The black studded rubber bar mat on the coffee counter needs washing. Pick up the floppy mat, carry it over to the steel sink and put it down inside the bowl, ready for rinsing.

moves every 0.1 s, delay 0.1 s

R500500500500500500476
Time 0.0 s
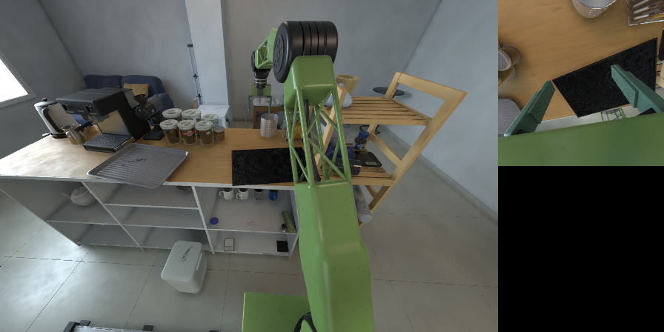C539 R512595487500600500600500496104e531513374

R498500497501501502500
R494500492502503506500
R491500485503505510500
R488502481504507513500
R487502478505508515500
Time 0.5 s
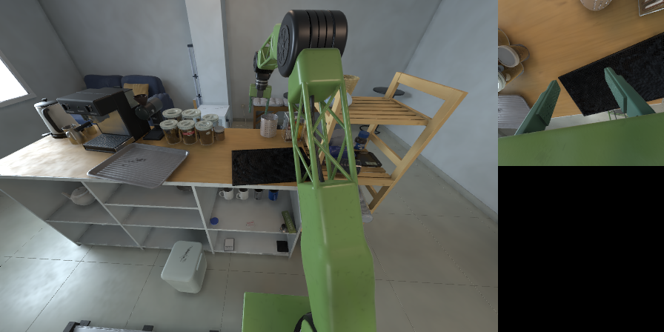C539 R508595481487599505599513489080e534507367

R486503478505507516500
R486504478505507516500
R486506478505508516500
R486506478505508516500
R487508479505508516500
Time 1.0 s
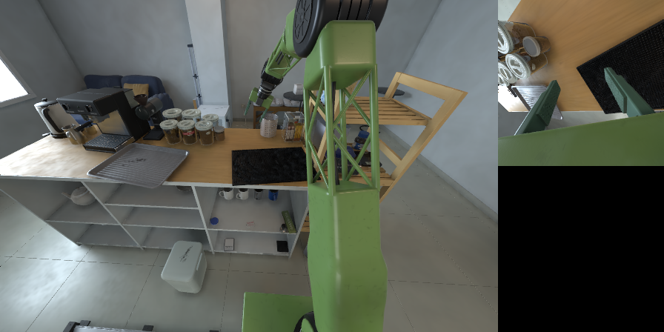C539 R501598469461590517588542478080e539496353

R487509478505508516500
R488510478505508515500
R488511479505507515500
R489512481505507514500
R490512482504507514500
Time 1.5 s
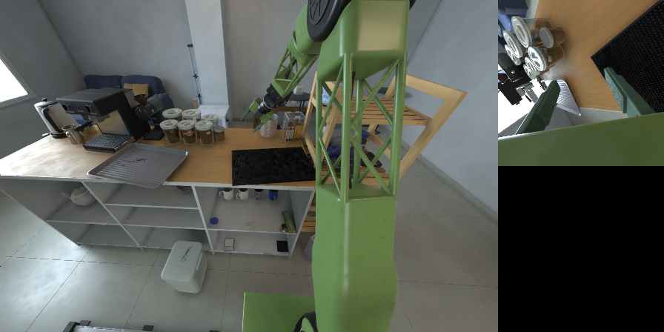C539 R494604458441574532569567472080e542490344

R489513482504506513500
R490514483504506513500
R492512485503506511500
R495509488503504509500
R496505493502502505500
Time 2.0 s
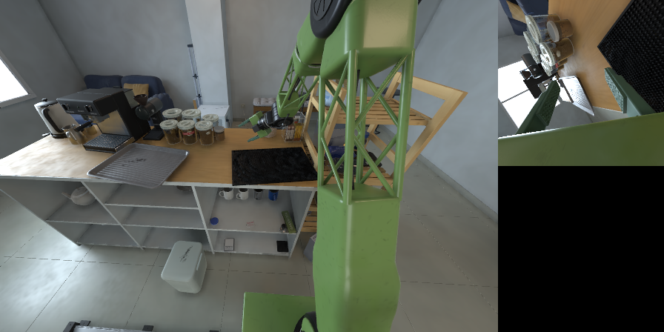C539 R490610449430558543549582470080e542489343

R499502498
hold
hold
B500501499
B500505495
B500512489
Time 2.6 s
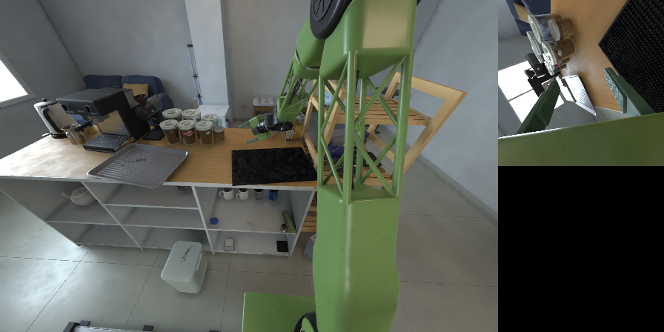C539 R490611449430557544548582470080e542490343

B500519483
B499526477
B499532471
B498538465
B496544460
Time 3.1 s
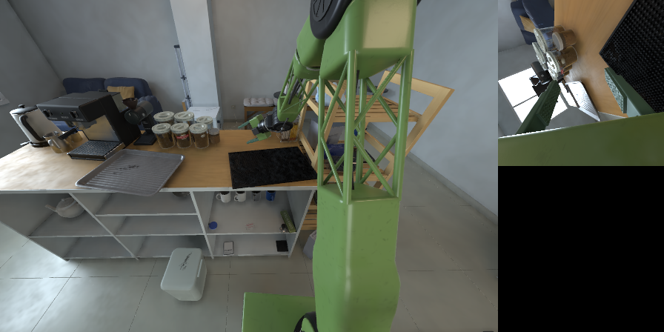C540 R490611449430557543548582470080e542490343

B495549456
B493554452
B490559448
B487563445
B484565443
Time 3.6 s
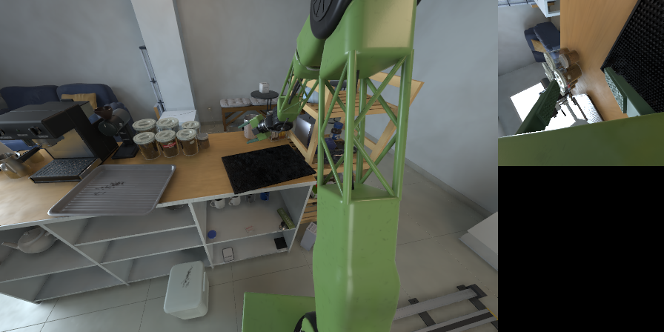C539 R490611449430557543548582470080e542490343

B480566441
B476567439
B473567439
B471566439
B468564439
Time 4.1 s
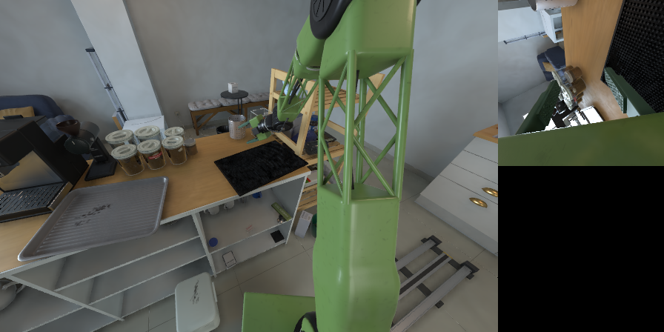C539 R490610449430556543548583470080e542490343

B465561440
B464557443
B464552446
B464547448
B465542451
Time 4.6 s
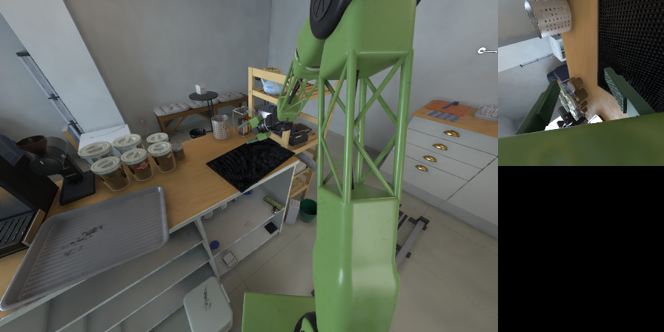C539 R490611449430557543548582470080e542490343

B467537456
B470531461
B473526466
B476522471
B481517476
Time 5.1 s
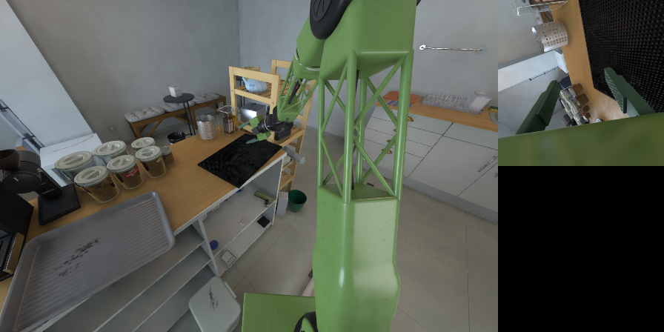C539 R490611449430557544548582470080e542490343

B486512482
B491507489
B495503495
hold
hold
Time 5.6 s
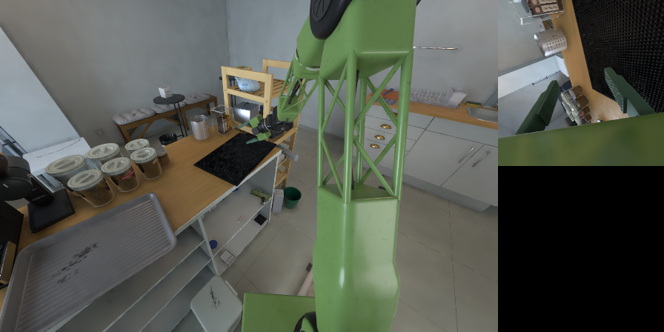C539 R490610449430557544548582470080e542490343

hold
hold
R503522505
R506544510
R505557511
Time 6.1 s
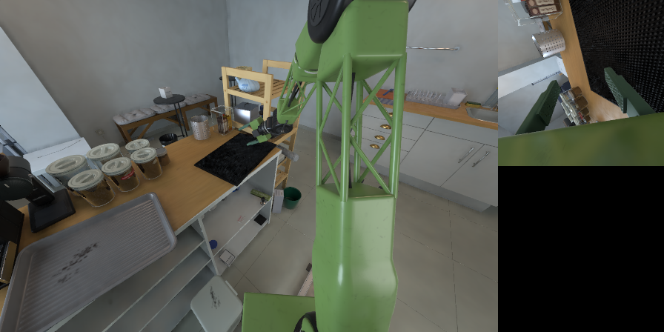C540 R491620451430557543548582470080e542494351

R503550504
R501531501
R501511500
hold
R500501500
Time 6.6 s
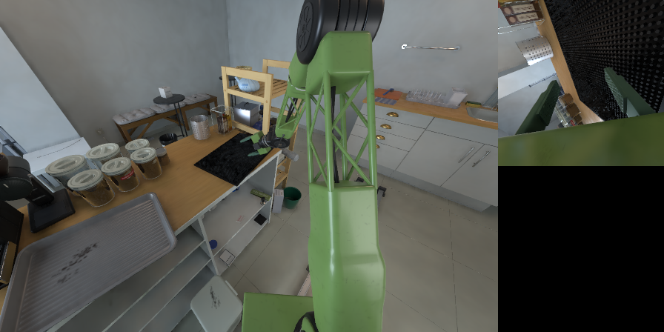C539 R492634452430556544548583470080e542501361

hold
R500502500
R500505500
R500506500
R500505500
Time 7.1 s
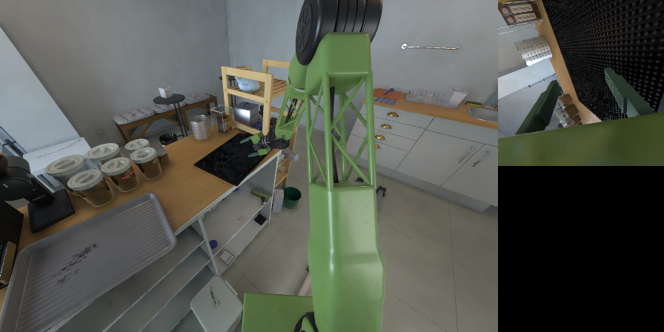C539 R492635452430557544548582470080e542502362

R500506500
R500506500
R500506500
R500505500
R500506500
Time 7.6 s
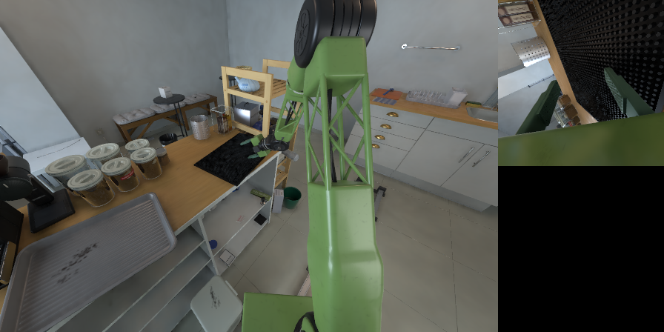C539 R492638452430556544548583470079e542504364

R500500500
hold
hold
R500501501
hold
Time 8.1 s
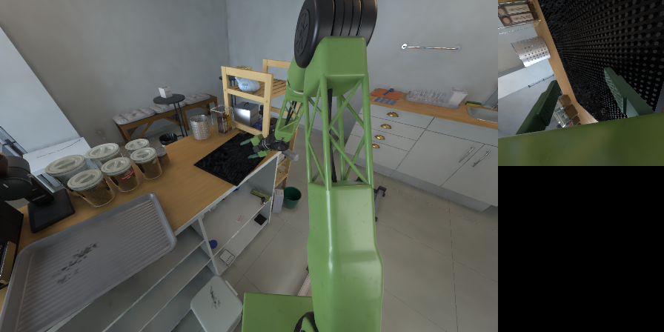C539 R492638452430557544548582470079e542504364

hold
R500505501
R501508500
R508508495
R517507490
R525507484
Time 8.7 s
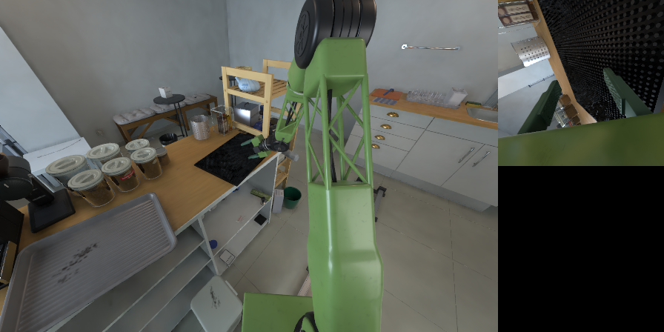C539 R494638451429555544547583471076e544504365

R529507481
R528507482
R525505484
R517496489
R510487493
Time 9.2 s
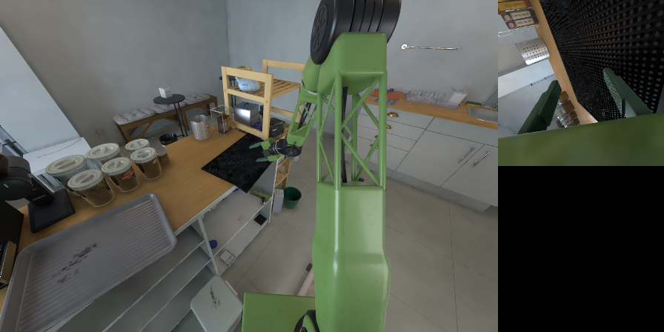C539 R506638443429555544546584471078e551501361

R504487497
hold
hold
hold
hold
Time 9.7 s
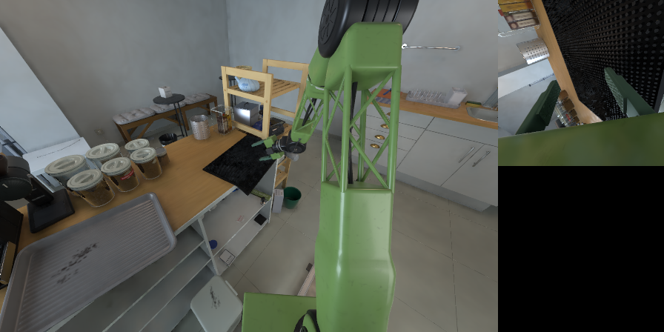C539 R508634442430556544548583470080e552498357

R500500500
hold
hold
hold
hold
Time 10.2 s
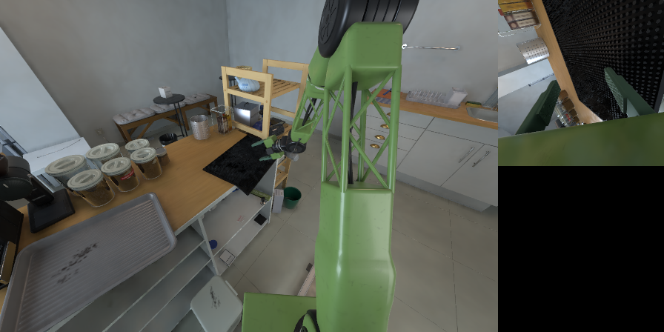C539 R508634442430557544548582470080e552498357

hold
R501499499500500501500
R509495494502500504500
R519491489505499507500
R527493484506499509500
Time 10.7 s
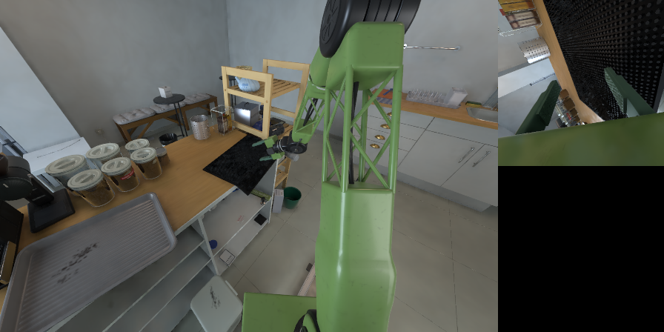C539 R510633440428553545545585472080e556498356

R531499481506499511500
R533504480506499511500
R532508481505499509500
R527516484503500505500
R520523487501500502500
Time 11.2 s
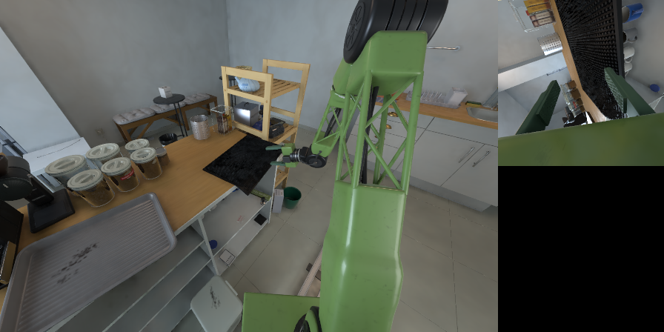C539 R527634431420535548530594482080e572504363

R509528494
R500528500
R491523506
R485514509500500500490
R480505512
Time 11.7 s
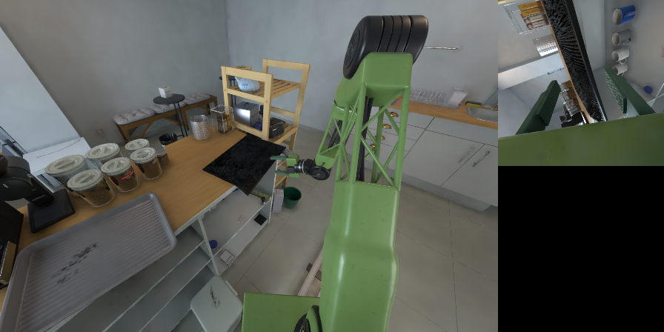C539 R528646430419534548529594482080e573513374

R480500513500500500460
R482496511500500500460
R487497508500500499460
R493498504500500500460
R497499501500500500465
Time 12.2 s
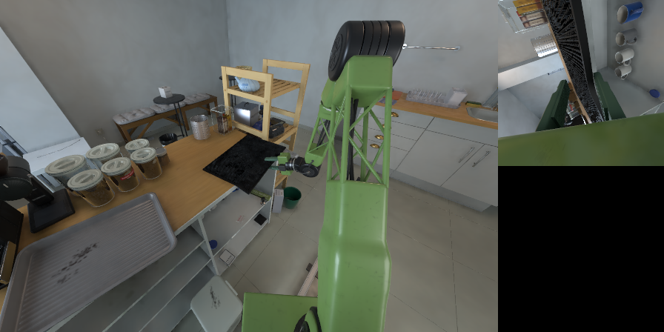C539 R519646435419535548530594482029e566513375

R500500501
hold
hold
R497490501499501497500
R494479504497501494500
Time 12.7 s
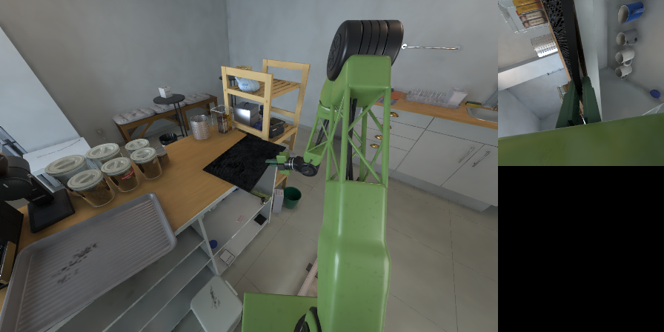C539 R519646435419535548530594482008e565511373

R491467505494500490500
R490461507492500488500
R490455505492500487500
R492455505493500487500
R494455504493500487500
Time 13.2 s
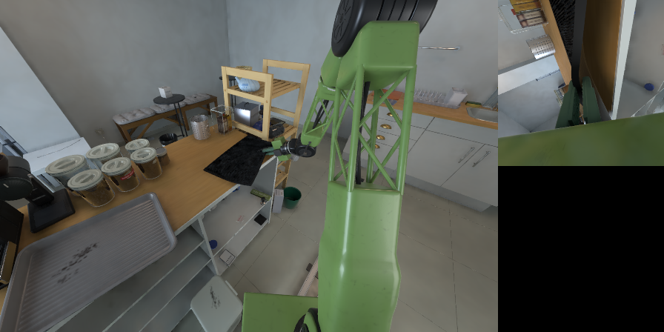C539 R514626439428554543546584472008e556492348

R495454503492501488500
R496455502493501488500
R497457502493500488500
R498457501493500488500
R499457500492500488500
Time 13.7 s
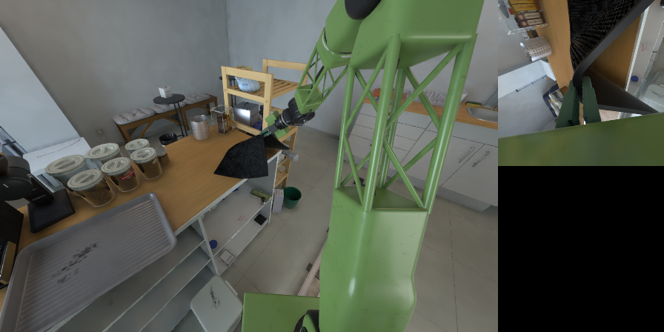C539 R511603440442573536563568462008e550481327

R500455498492500488500
R503454497492500487500
R505452496492500487500
R506452495491500487500
R509453493491500486500
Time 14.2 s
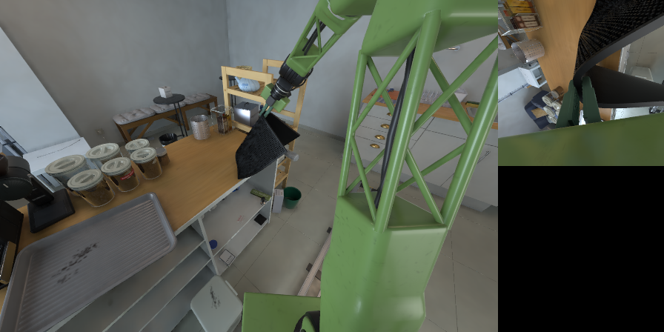C539 R512578439460588525576547455008e546477317

R512452490491500485500
R516453487490500484500
R519456485489500484500
R524461482490500486500
R529465478492500488500
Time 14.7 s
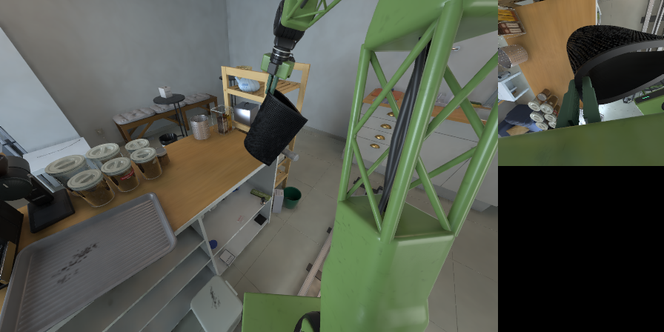C539 R520554433485598510584518449008e545476312

R527473478495500492500
R522482482497500496500
R515491489
R506497495
hold
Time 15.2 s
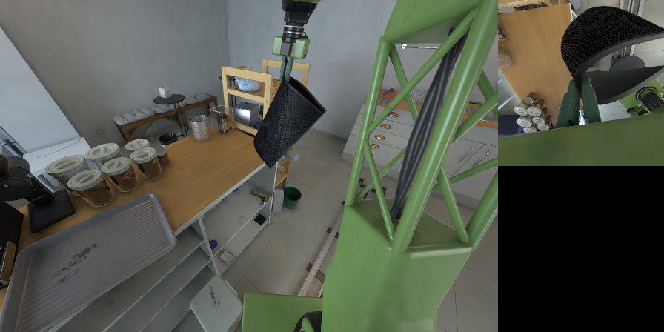C539 R532544425494600504585508448008e547474307

hold
hold
hold
B501499498
B506496490
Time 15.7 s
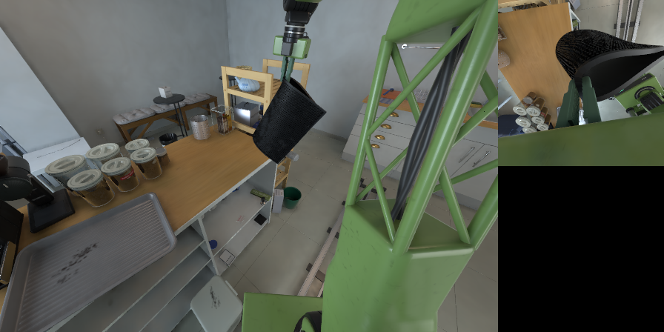C539 R532544425494600504585508448008e547474307

B514490478
B522483465
B531478453
B538474443
B545471435
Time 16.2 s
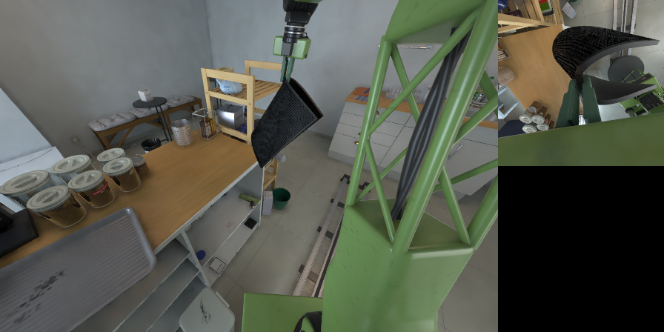C539 R532544425494600504586507449008e550474309

B551472429
B555473426
B557475424
R501497499500501500500 B558479425
B556483428
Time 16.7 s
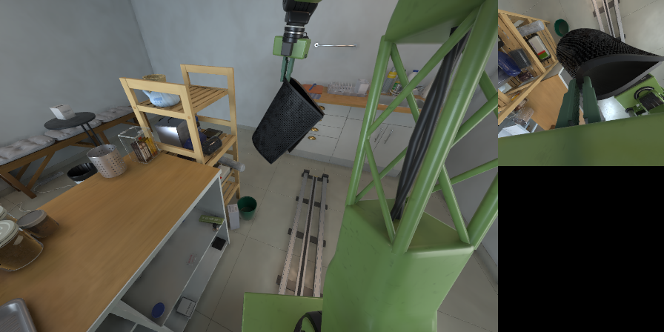C539 R532544425494600504586507449008e549474310

B552487434
B546491441
B538495451
B529497462
B519498475
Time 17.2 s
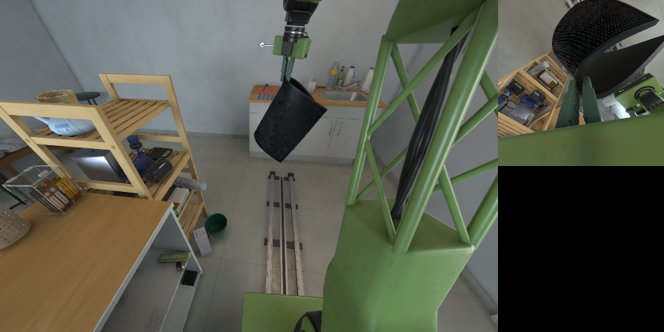C540 R532544425494600504585507449008e548474308

B509500488
hold
hold
hold
hold
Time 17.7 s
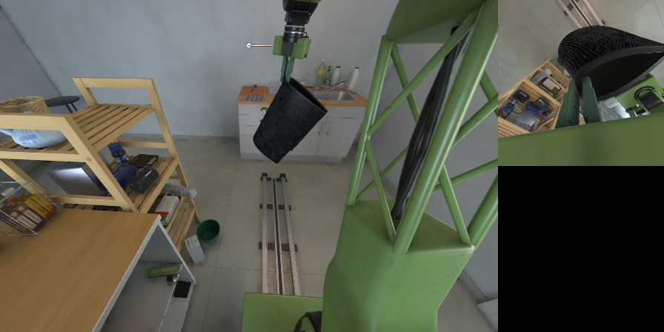C539 R532544425494600504585507448008e547474307

hold
hold
hold
hold
hold
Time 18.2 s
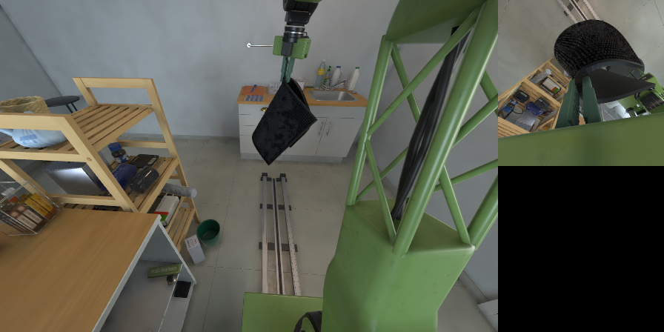C539 R532544425494600504585507448008e547474307

hold
hold
hold
hold
hold
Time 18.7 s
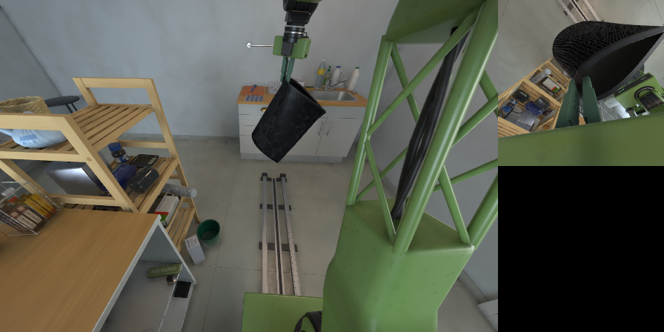C539 R532544425494600504585507448008e547474307

hold
hold
hold
hold
hold
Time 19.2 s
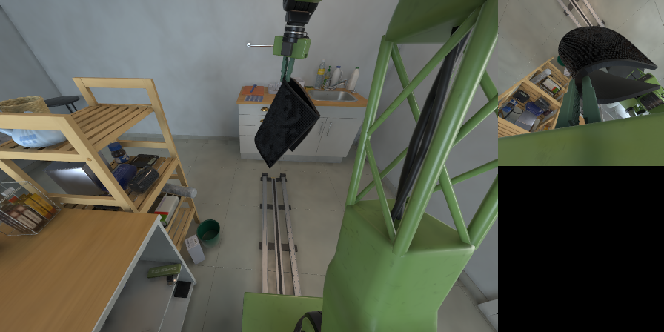C539 R532544425494600504585507448008e547474307

hold
hold
hold
hold
hold
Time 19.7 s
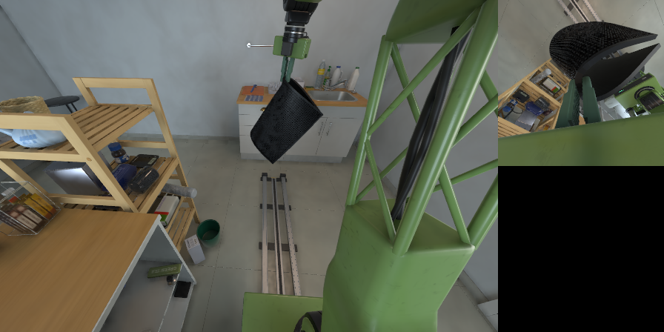C539 R532544425494600504585507448008e547474307

hold
hold
hold
hold
hold
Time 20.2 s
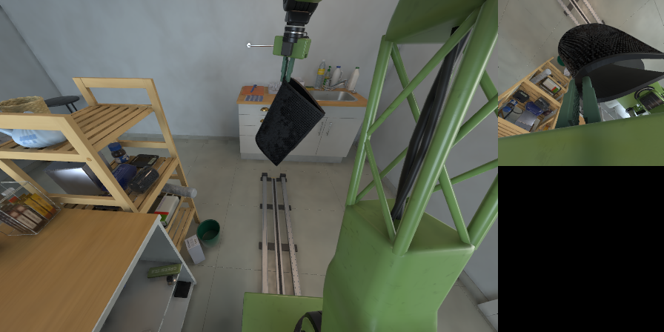C539 R532544425494600504585507448008e547474307

hold
hold
hold
hold
hold
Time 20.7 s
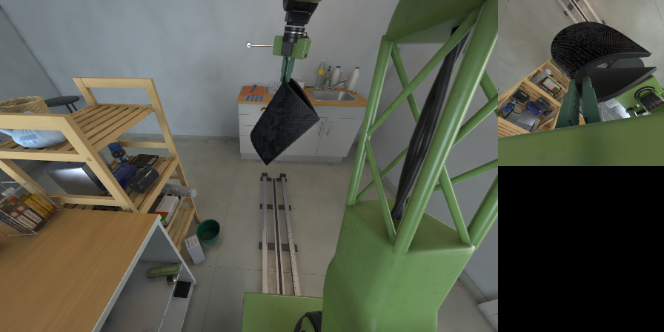C539 R532544425494600504585507448008e547474307

hold
hold
hold
hold
hold
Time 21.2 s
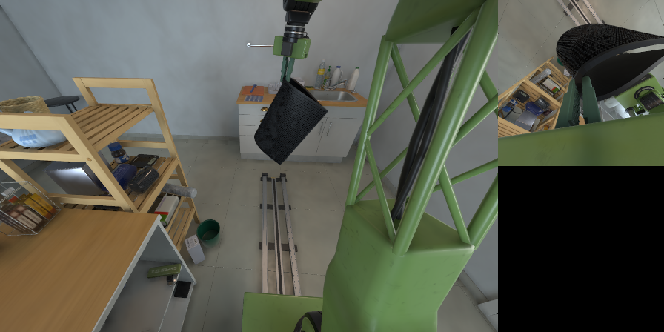C539 R532544425494600504585507448008e547474307

hold
hold
hold
hold
hold
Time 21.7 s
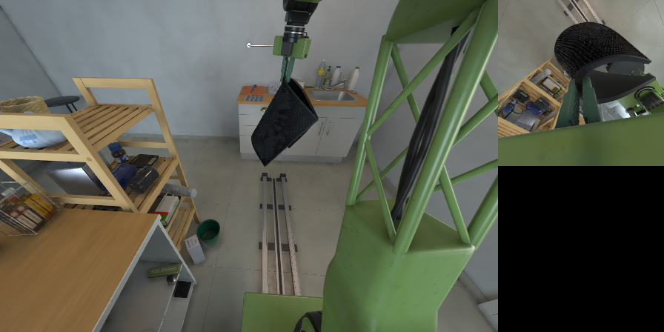C539 R532544425494600504585507448008e547474307

hold
hold
hold
hold
hold
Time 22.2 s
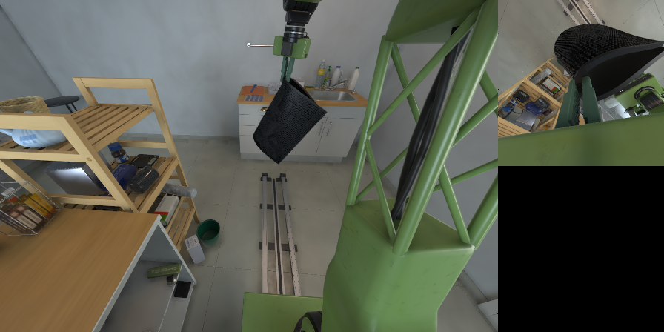C539 R532544425494600504585507448008e547474307

hold
hold
hold
hold
hold
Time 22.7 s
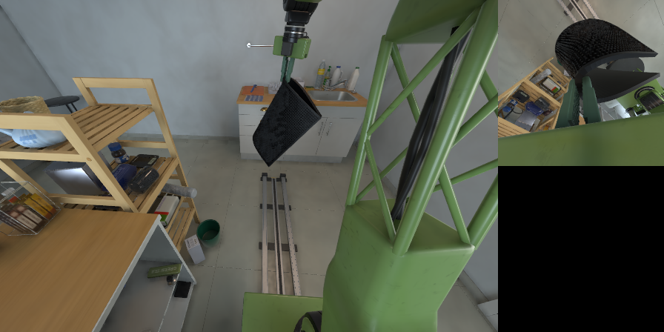C539 R532544425494600504585507448008e547474307

hold
hold
hold
hold
hold
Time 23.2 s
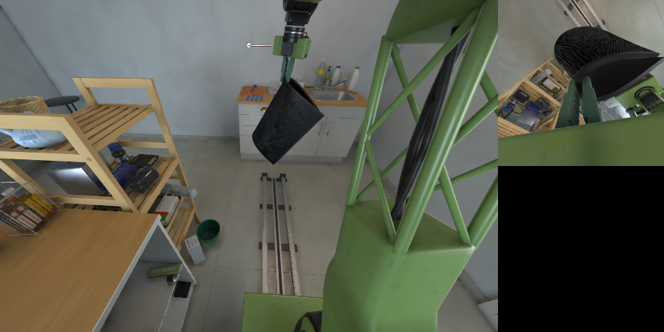C539 R532544425494600504585507448008e547474307

hold
hold
hold
B501500500
B504500499
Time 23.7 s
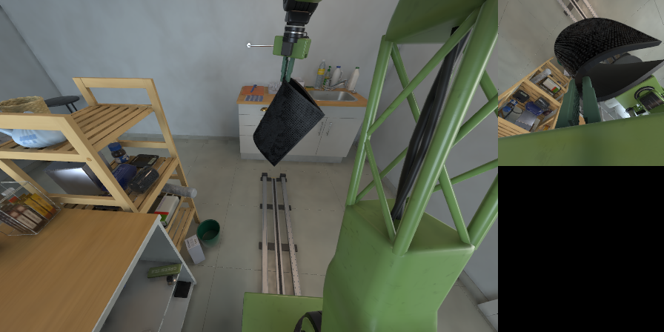C539 R532544425494600504585507448008e547474307

R500498500 B508500498
B512500497
B516500496
B520500494
B523500493
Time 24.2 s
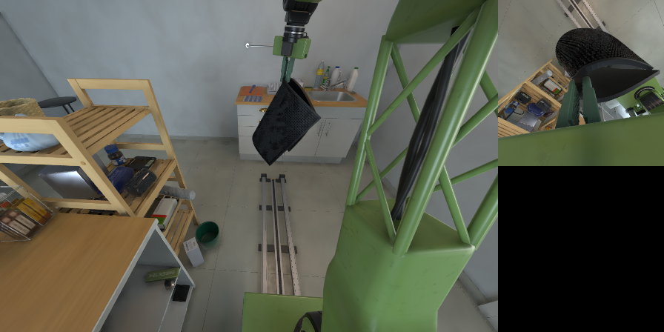C539 R532544425494600504585507448008e547474308

B527500493
B530500492
B534500491
B537501490
B541501489
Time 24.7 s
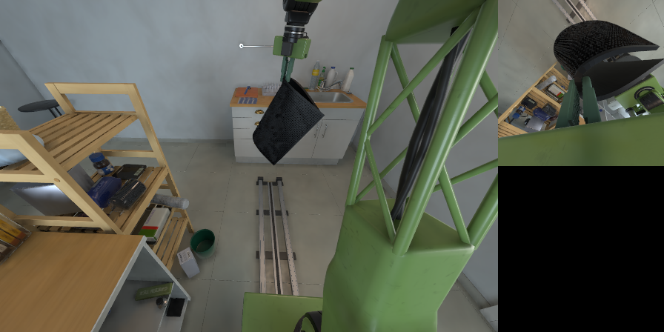C539 R532544425494600504585507449008e547474309

B544501488
B547502487
B550503486
B553504486
B555504485
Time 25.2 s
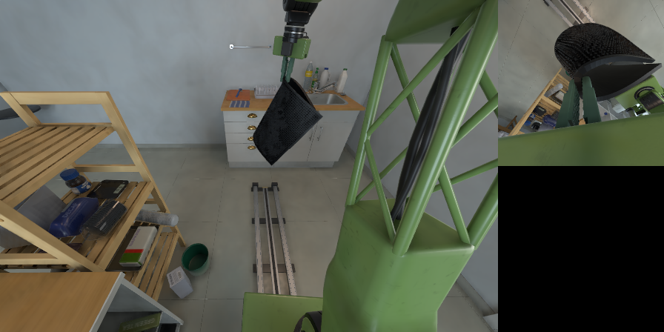C539 R532544425494600504585507448008e547474310

B558504484
B560506484
B563507483
B565508483
B566509482
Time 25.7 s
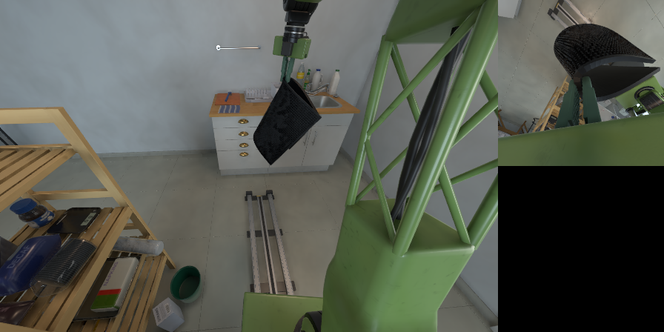C539 R532544425494600504585507449008e547474311

B568510482
B569511481
B571512481
B572514481
B572515480
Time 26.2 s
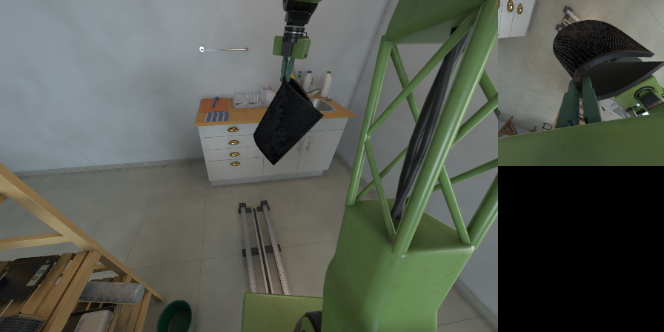C539 R532544425494600504585507449008e546474311

B573516480
B573517480
B573518480
B572520480
B572521480
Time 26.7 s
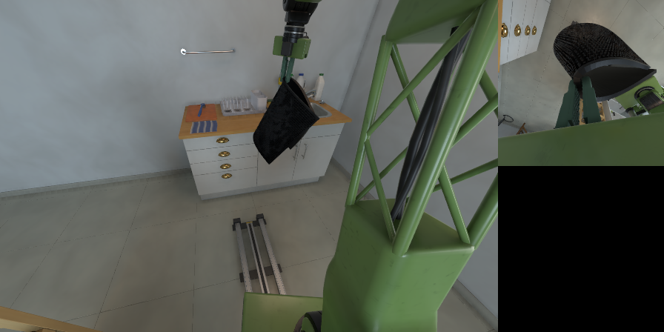C539 R532544425494600504585507448008e546474311

B572521481
B571522481
B570524480
B568524480
B567524481
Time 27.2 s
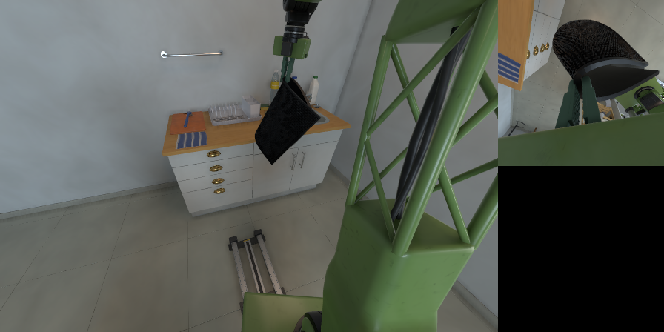C539 R532544425494600504585507449008e546474311

B565525482
B563526482
B561525482
B559525483
B556525484
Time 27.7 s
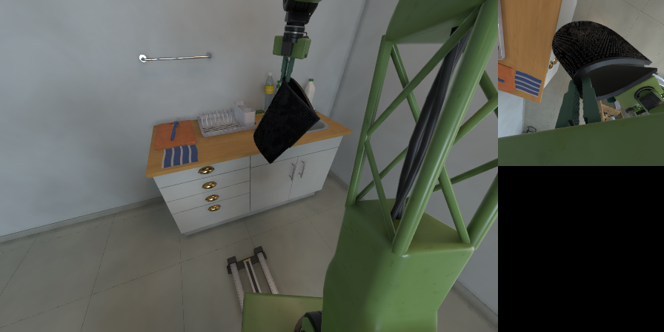C539 R532544425494600504585507449008e546474310

B554525484
B551525484
B548524485
B546523487
B543522487
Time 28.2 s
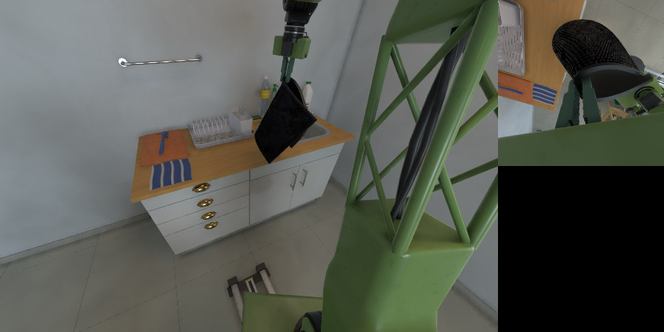C539 R532544425494600504585507448008e546474310

B540522488
B537521488
B534519489
B531517490
B528516491
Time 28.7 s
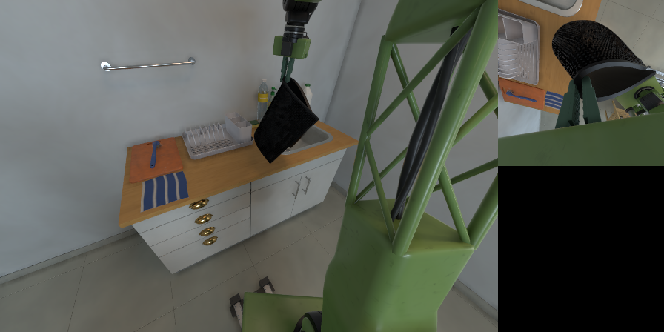C540 R532544425494600504585507449008e546474309

B524515492
B521513494
B518511495
B515509495
B512507496
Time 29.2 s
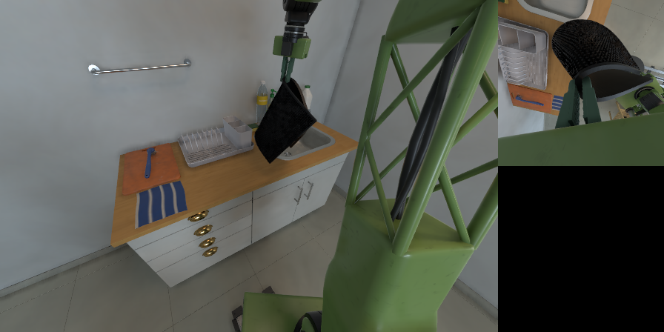C540 R532544425494600504585507449008e547474308

B509505497
B506504498
hold
hold
hold
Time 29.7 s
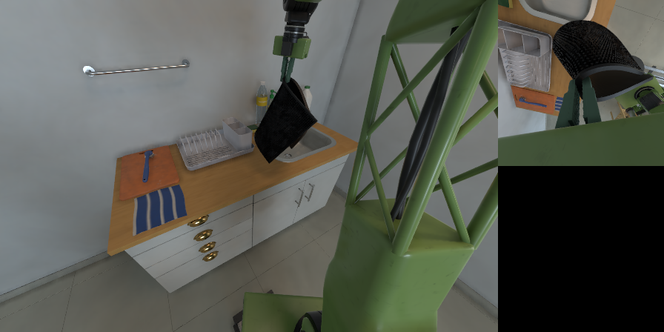C539 R532544425494600504585507448008e547474307

hold
hold
hold
hold
hold
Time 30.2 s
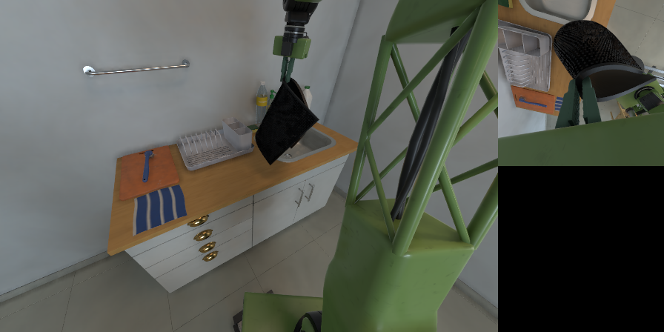C539 R532544425494600504585507448008e547474307

hold
hold
hold
hold
hold
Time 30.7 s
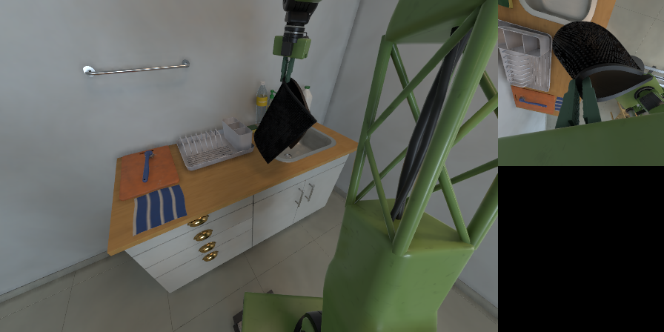C539 R532544425494600504585507448008e547474307

hold
hold
hold
hold
hold
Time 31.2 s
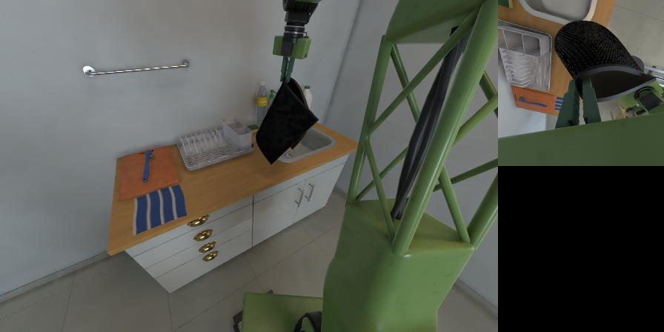C539 R532544425494600504585507448008e547474307

hold
hold
hold
hold
hold
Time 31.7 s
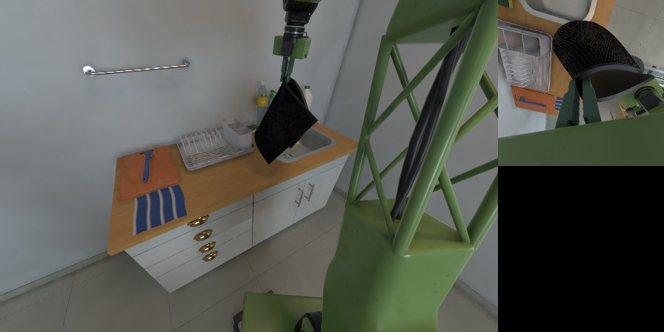C539 R532544425494600504585507448008e547474307

hold
hold
hold
hold
hold
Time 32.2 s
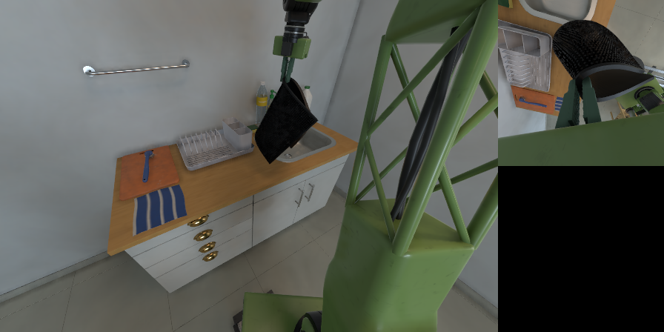C539 R532544425494600504585507448008e547474307

hold
hold
hold
hold
hold
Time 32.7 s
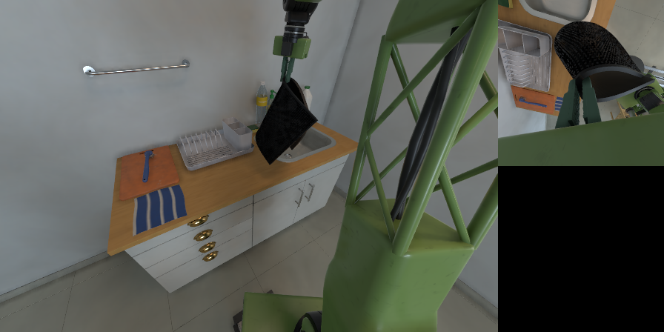C539 R532544425494600504585507448008e547474307

hold
hold
hold
hold
hold
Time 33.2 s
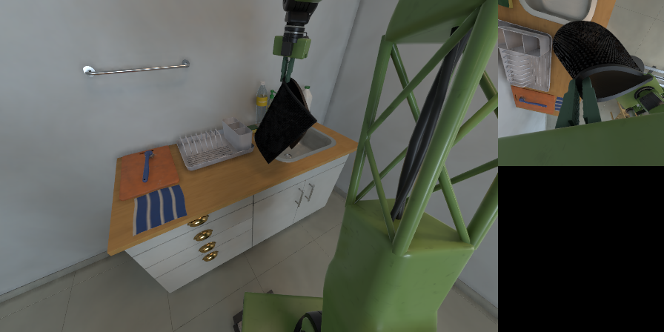C539 R532544425494600504585507448008e547474307

hold
hold
hold
hold
hold
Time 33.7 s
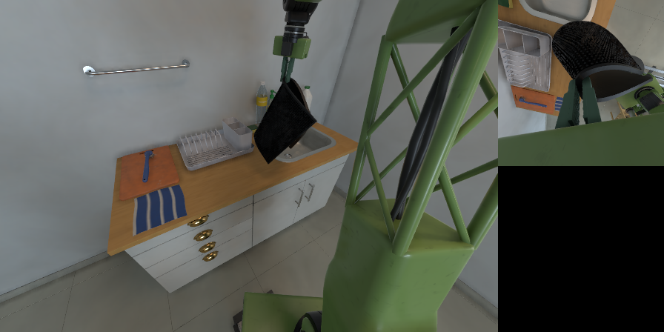C539 R532544425494600504585507448008e547474307

hold
hold
hold
hold
hold
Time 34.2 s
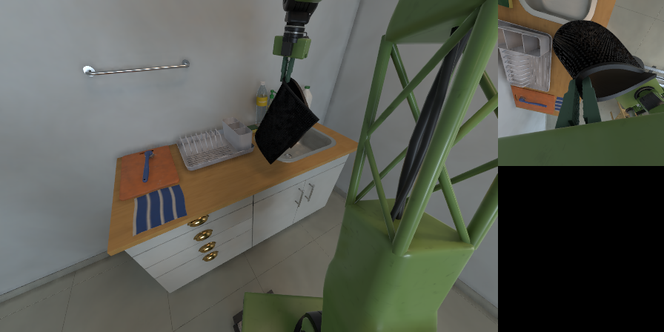C539 R532544425494600504585507448008e547474307

hold
hold
hold
hold
hold
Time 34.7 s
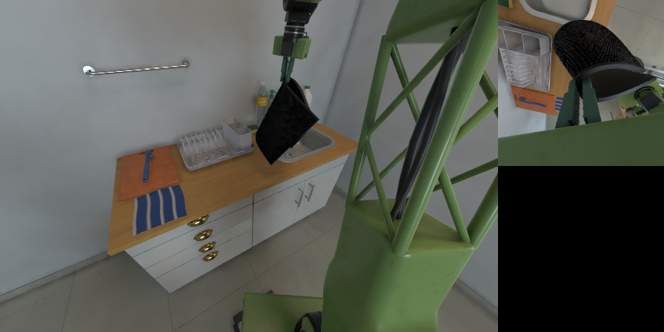C539 R532544425494600504585507448008e547474307

hold
hold
hold
hold
hold
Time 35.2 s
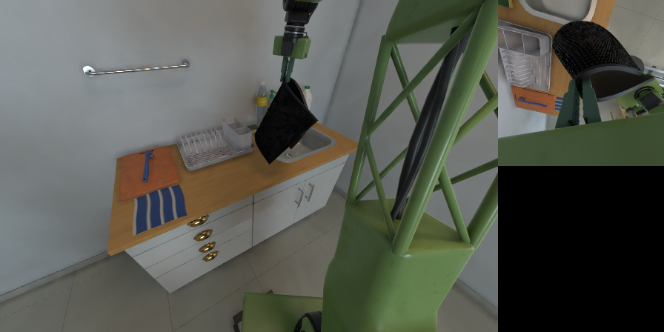C539 R532544425494600504585507448008e547474307

hold
hold
R508498508500501500500
R516498518500502500500
R525500528499504500500
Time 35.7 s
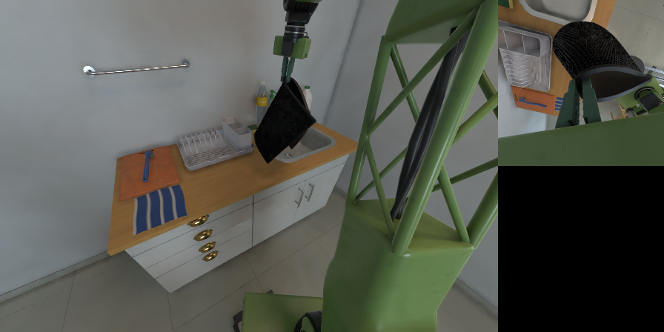C539 R534544427494600504585507448008e548475311

R529502534500505500500
R533503537500505499500
R532504537500504499500
R531506537500504500500
R530509537500505500500
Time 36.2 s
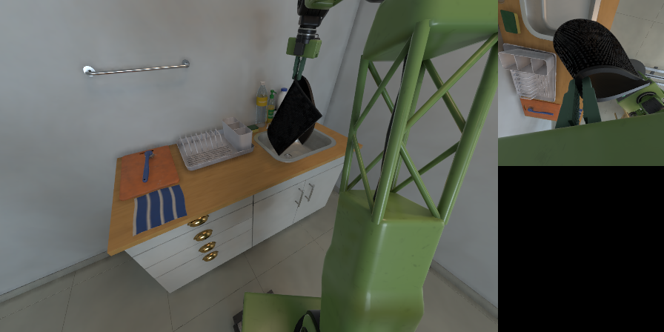C539 R550546446494600504581507442008e553482330

R528512537500505500500
R527514536500506499500
R526516536501506499500
R523519536501506500500
R519524535500507500500
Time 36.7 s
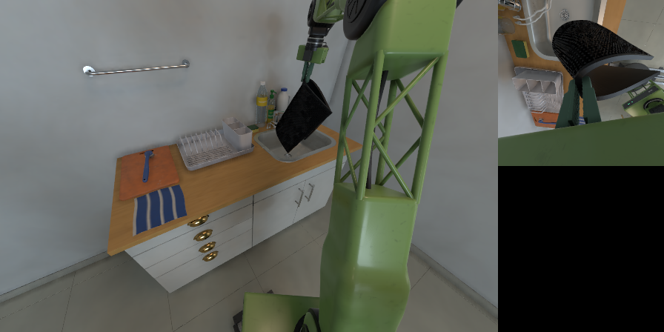C539 R564555466494600505576507435008e559493350

R513529533500507499500
R506533528500506499500
R502535523
R499537517500502500500
R498538513
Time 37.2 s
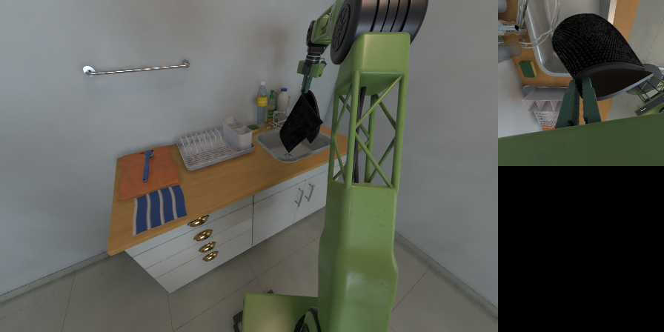C539 R568573482495600505570507429008e561504365

R497537511
R496535513
R495532516
R495529518
R494527521
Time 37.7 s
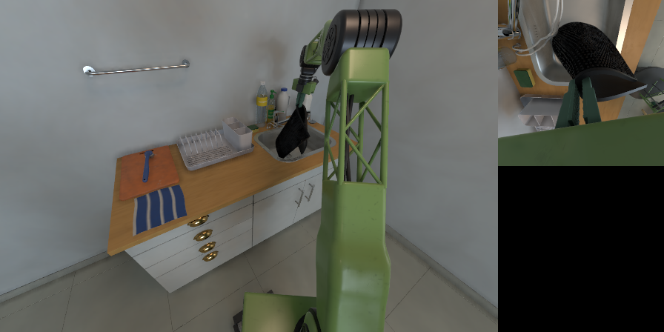C539 R566593490495600504570507429008e560512374

R493525522
R493525521
R495525519
R497525518501503500500
R498527517501506500500
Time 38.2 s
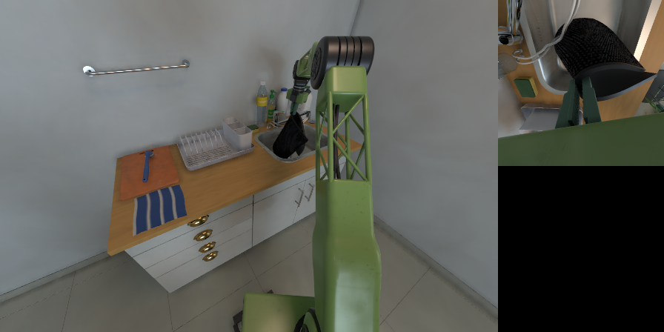C539 R563608501495600505570507429008e559523386

R499528513500507500500
R502530511500508500500
R506529505502509501500
R509529499503509502500
R512526493504508502500
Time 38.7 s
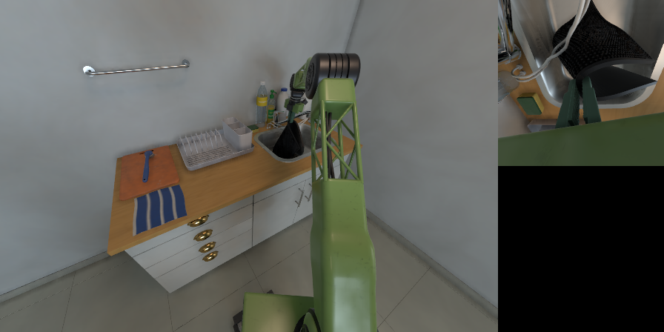C540 R564625506495600507560509420008e561530391

R515524490504507502500
R517520485504505503500
R519517482505504503500
R521515480505503502500
R520515480504503502500
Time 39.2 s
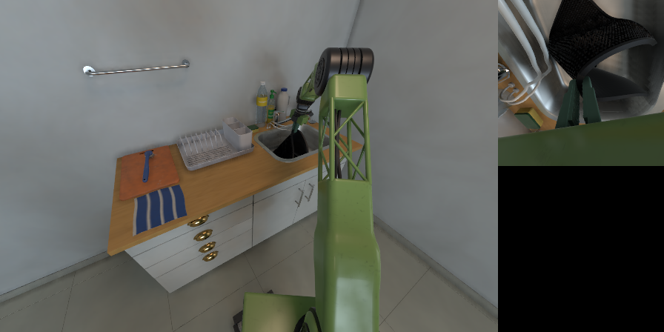C539 R573637499491598515551518416008e567524385

R520517481
R521519483
R520520484
R519523485499501500500
R514527489498501499500
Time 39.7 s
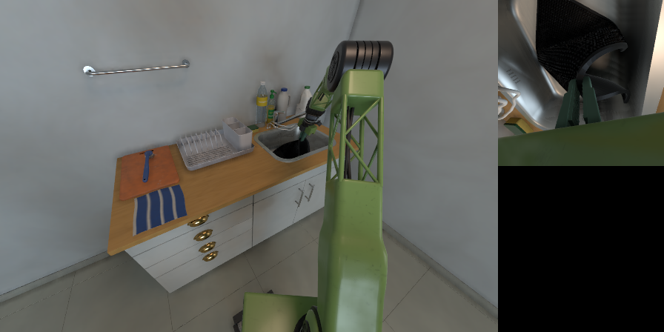C539 R584648490490598518549521415008e574523384

R508531494497500498500
R503533497495500498500
R501533499495501497500
R500532500495500497500
R500530500495499497500
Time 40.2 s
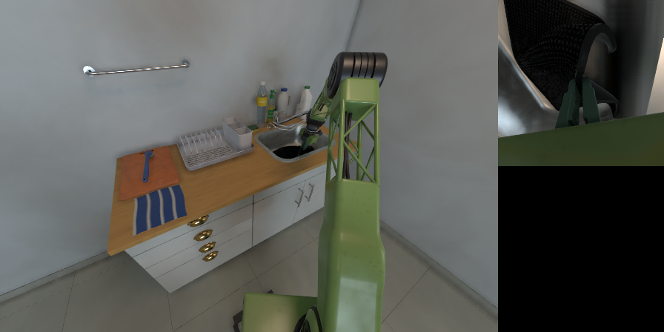C539 R587665488494599512550513414008e575532391

R499524501495500498500
R499516502
R499508501498500499500
R500503500499500499500
hold
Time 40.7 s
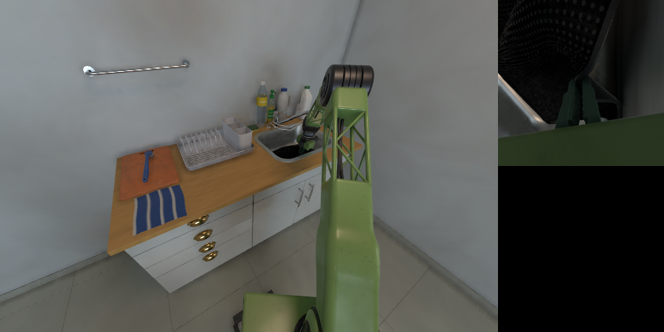C539 R587674488496600506550507414008e574538396

hold
hold
hold
hold
hold
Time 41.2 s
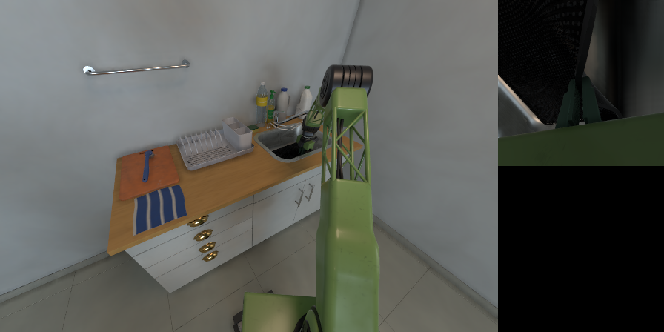C539 R587674488496600507550507414008e574538396

hold
hold
hold
R500500500500500500520
hold
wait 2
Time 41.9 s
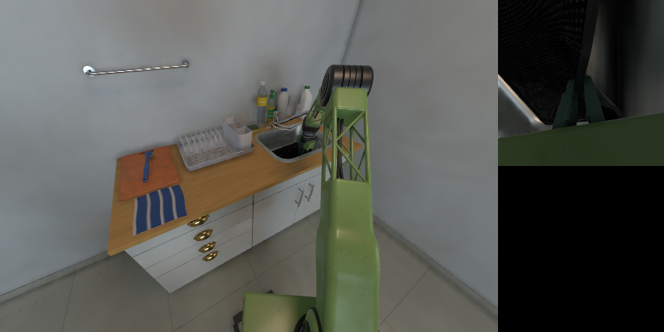C539 R587674488496600507550508414025e574538396

hold
hold
R500494500500500500530
R500483500
R500470499
R499460498
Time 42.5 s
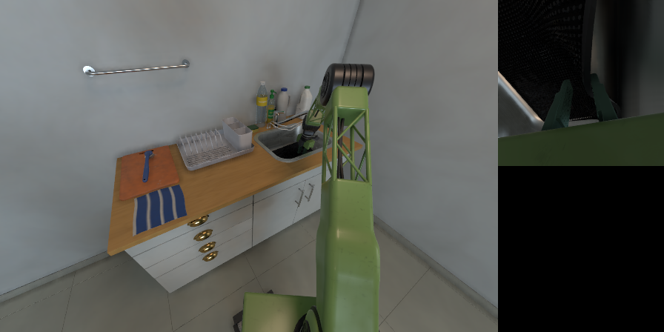C539 R587669488496600507550508414044e574534393

R499453496
R499451494
R500452491499500500522
R500453488
R500455483
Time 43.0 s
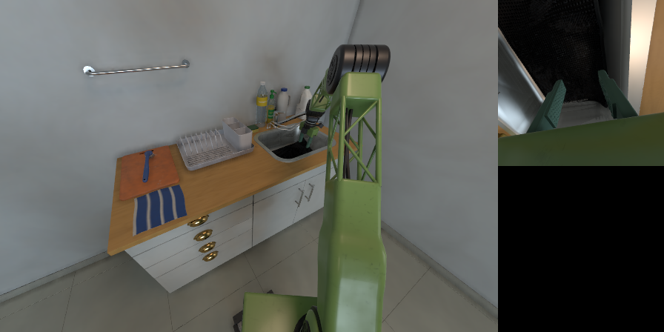C539 R587644485497600506550507414063e572520381

R501457479
R502459475
R503462471
R503465466
R505468464
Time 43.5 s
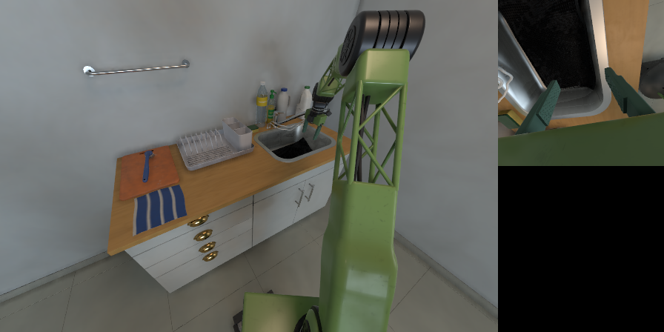C539 R588622471497600506550507414080e571505364

R505474466
R505482473
R503490483
R501496493
hold
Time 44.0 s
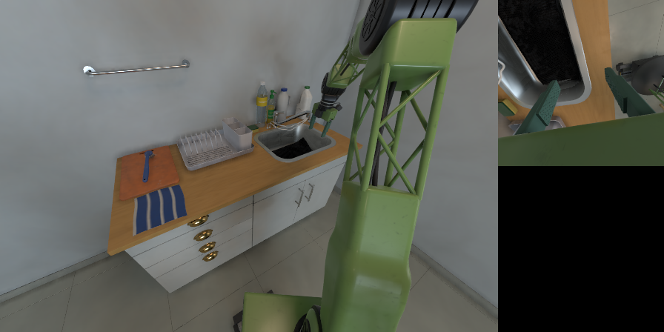C539 R590611457496600506550507414080e571496352

R500501500
hold
hold
hold
hold
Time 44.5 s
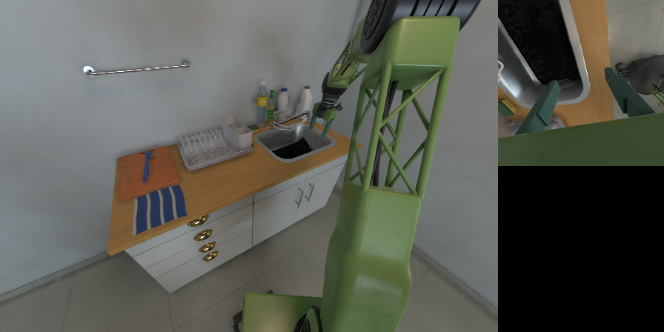C539 R590611457496600506550507414080e571496352

hold
hold
hold
hold
hold
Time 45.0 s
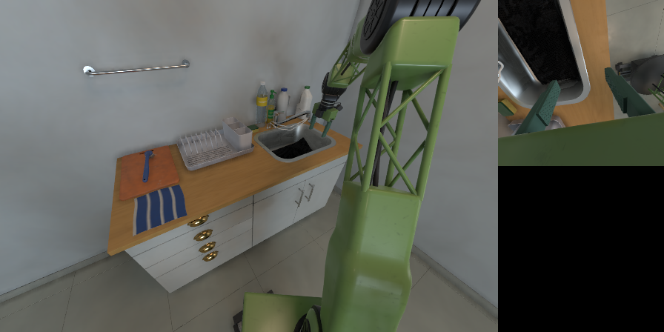C539 R590611457496600506550507414080e571496353

done
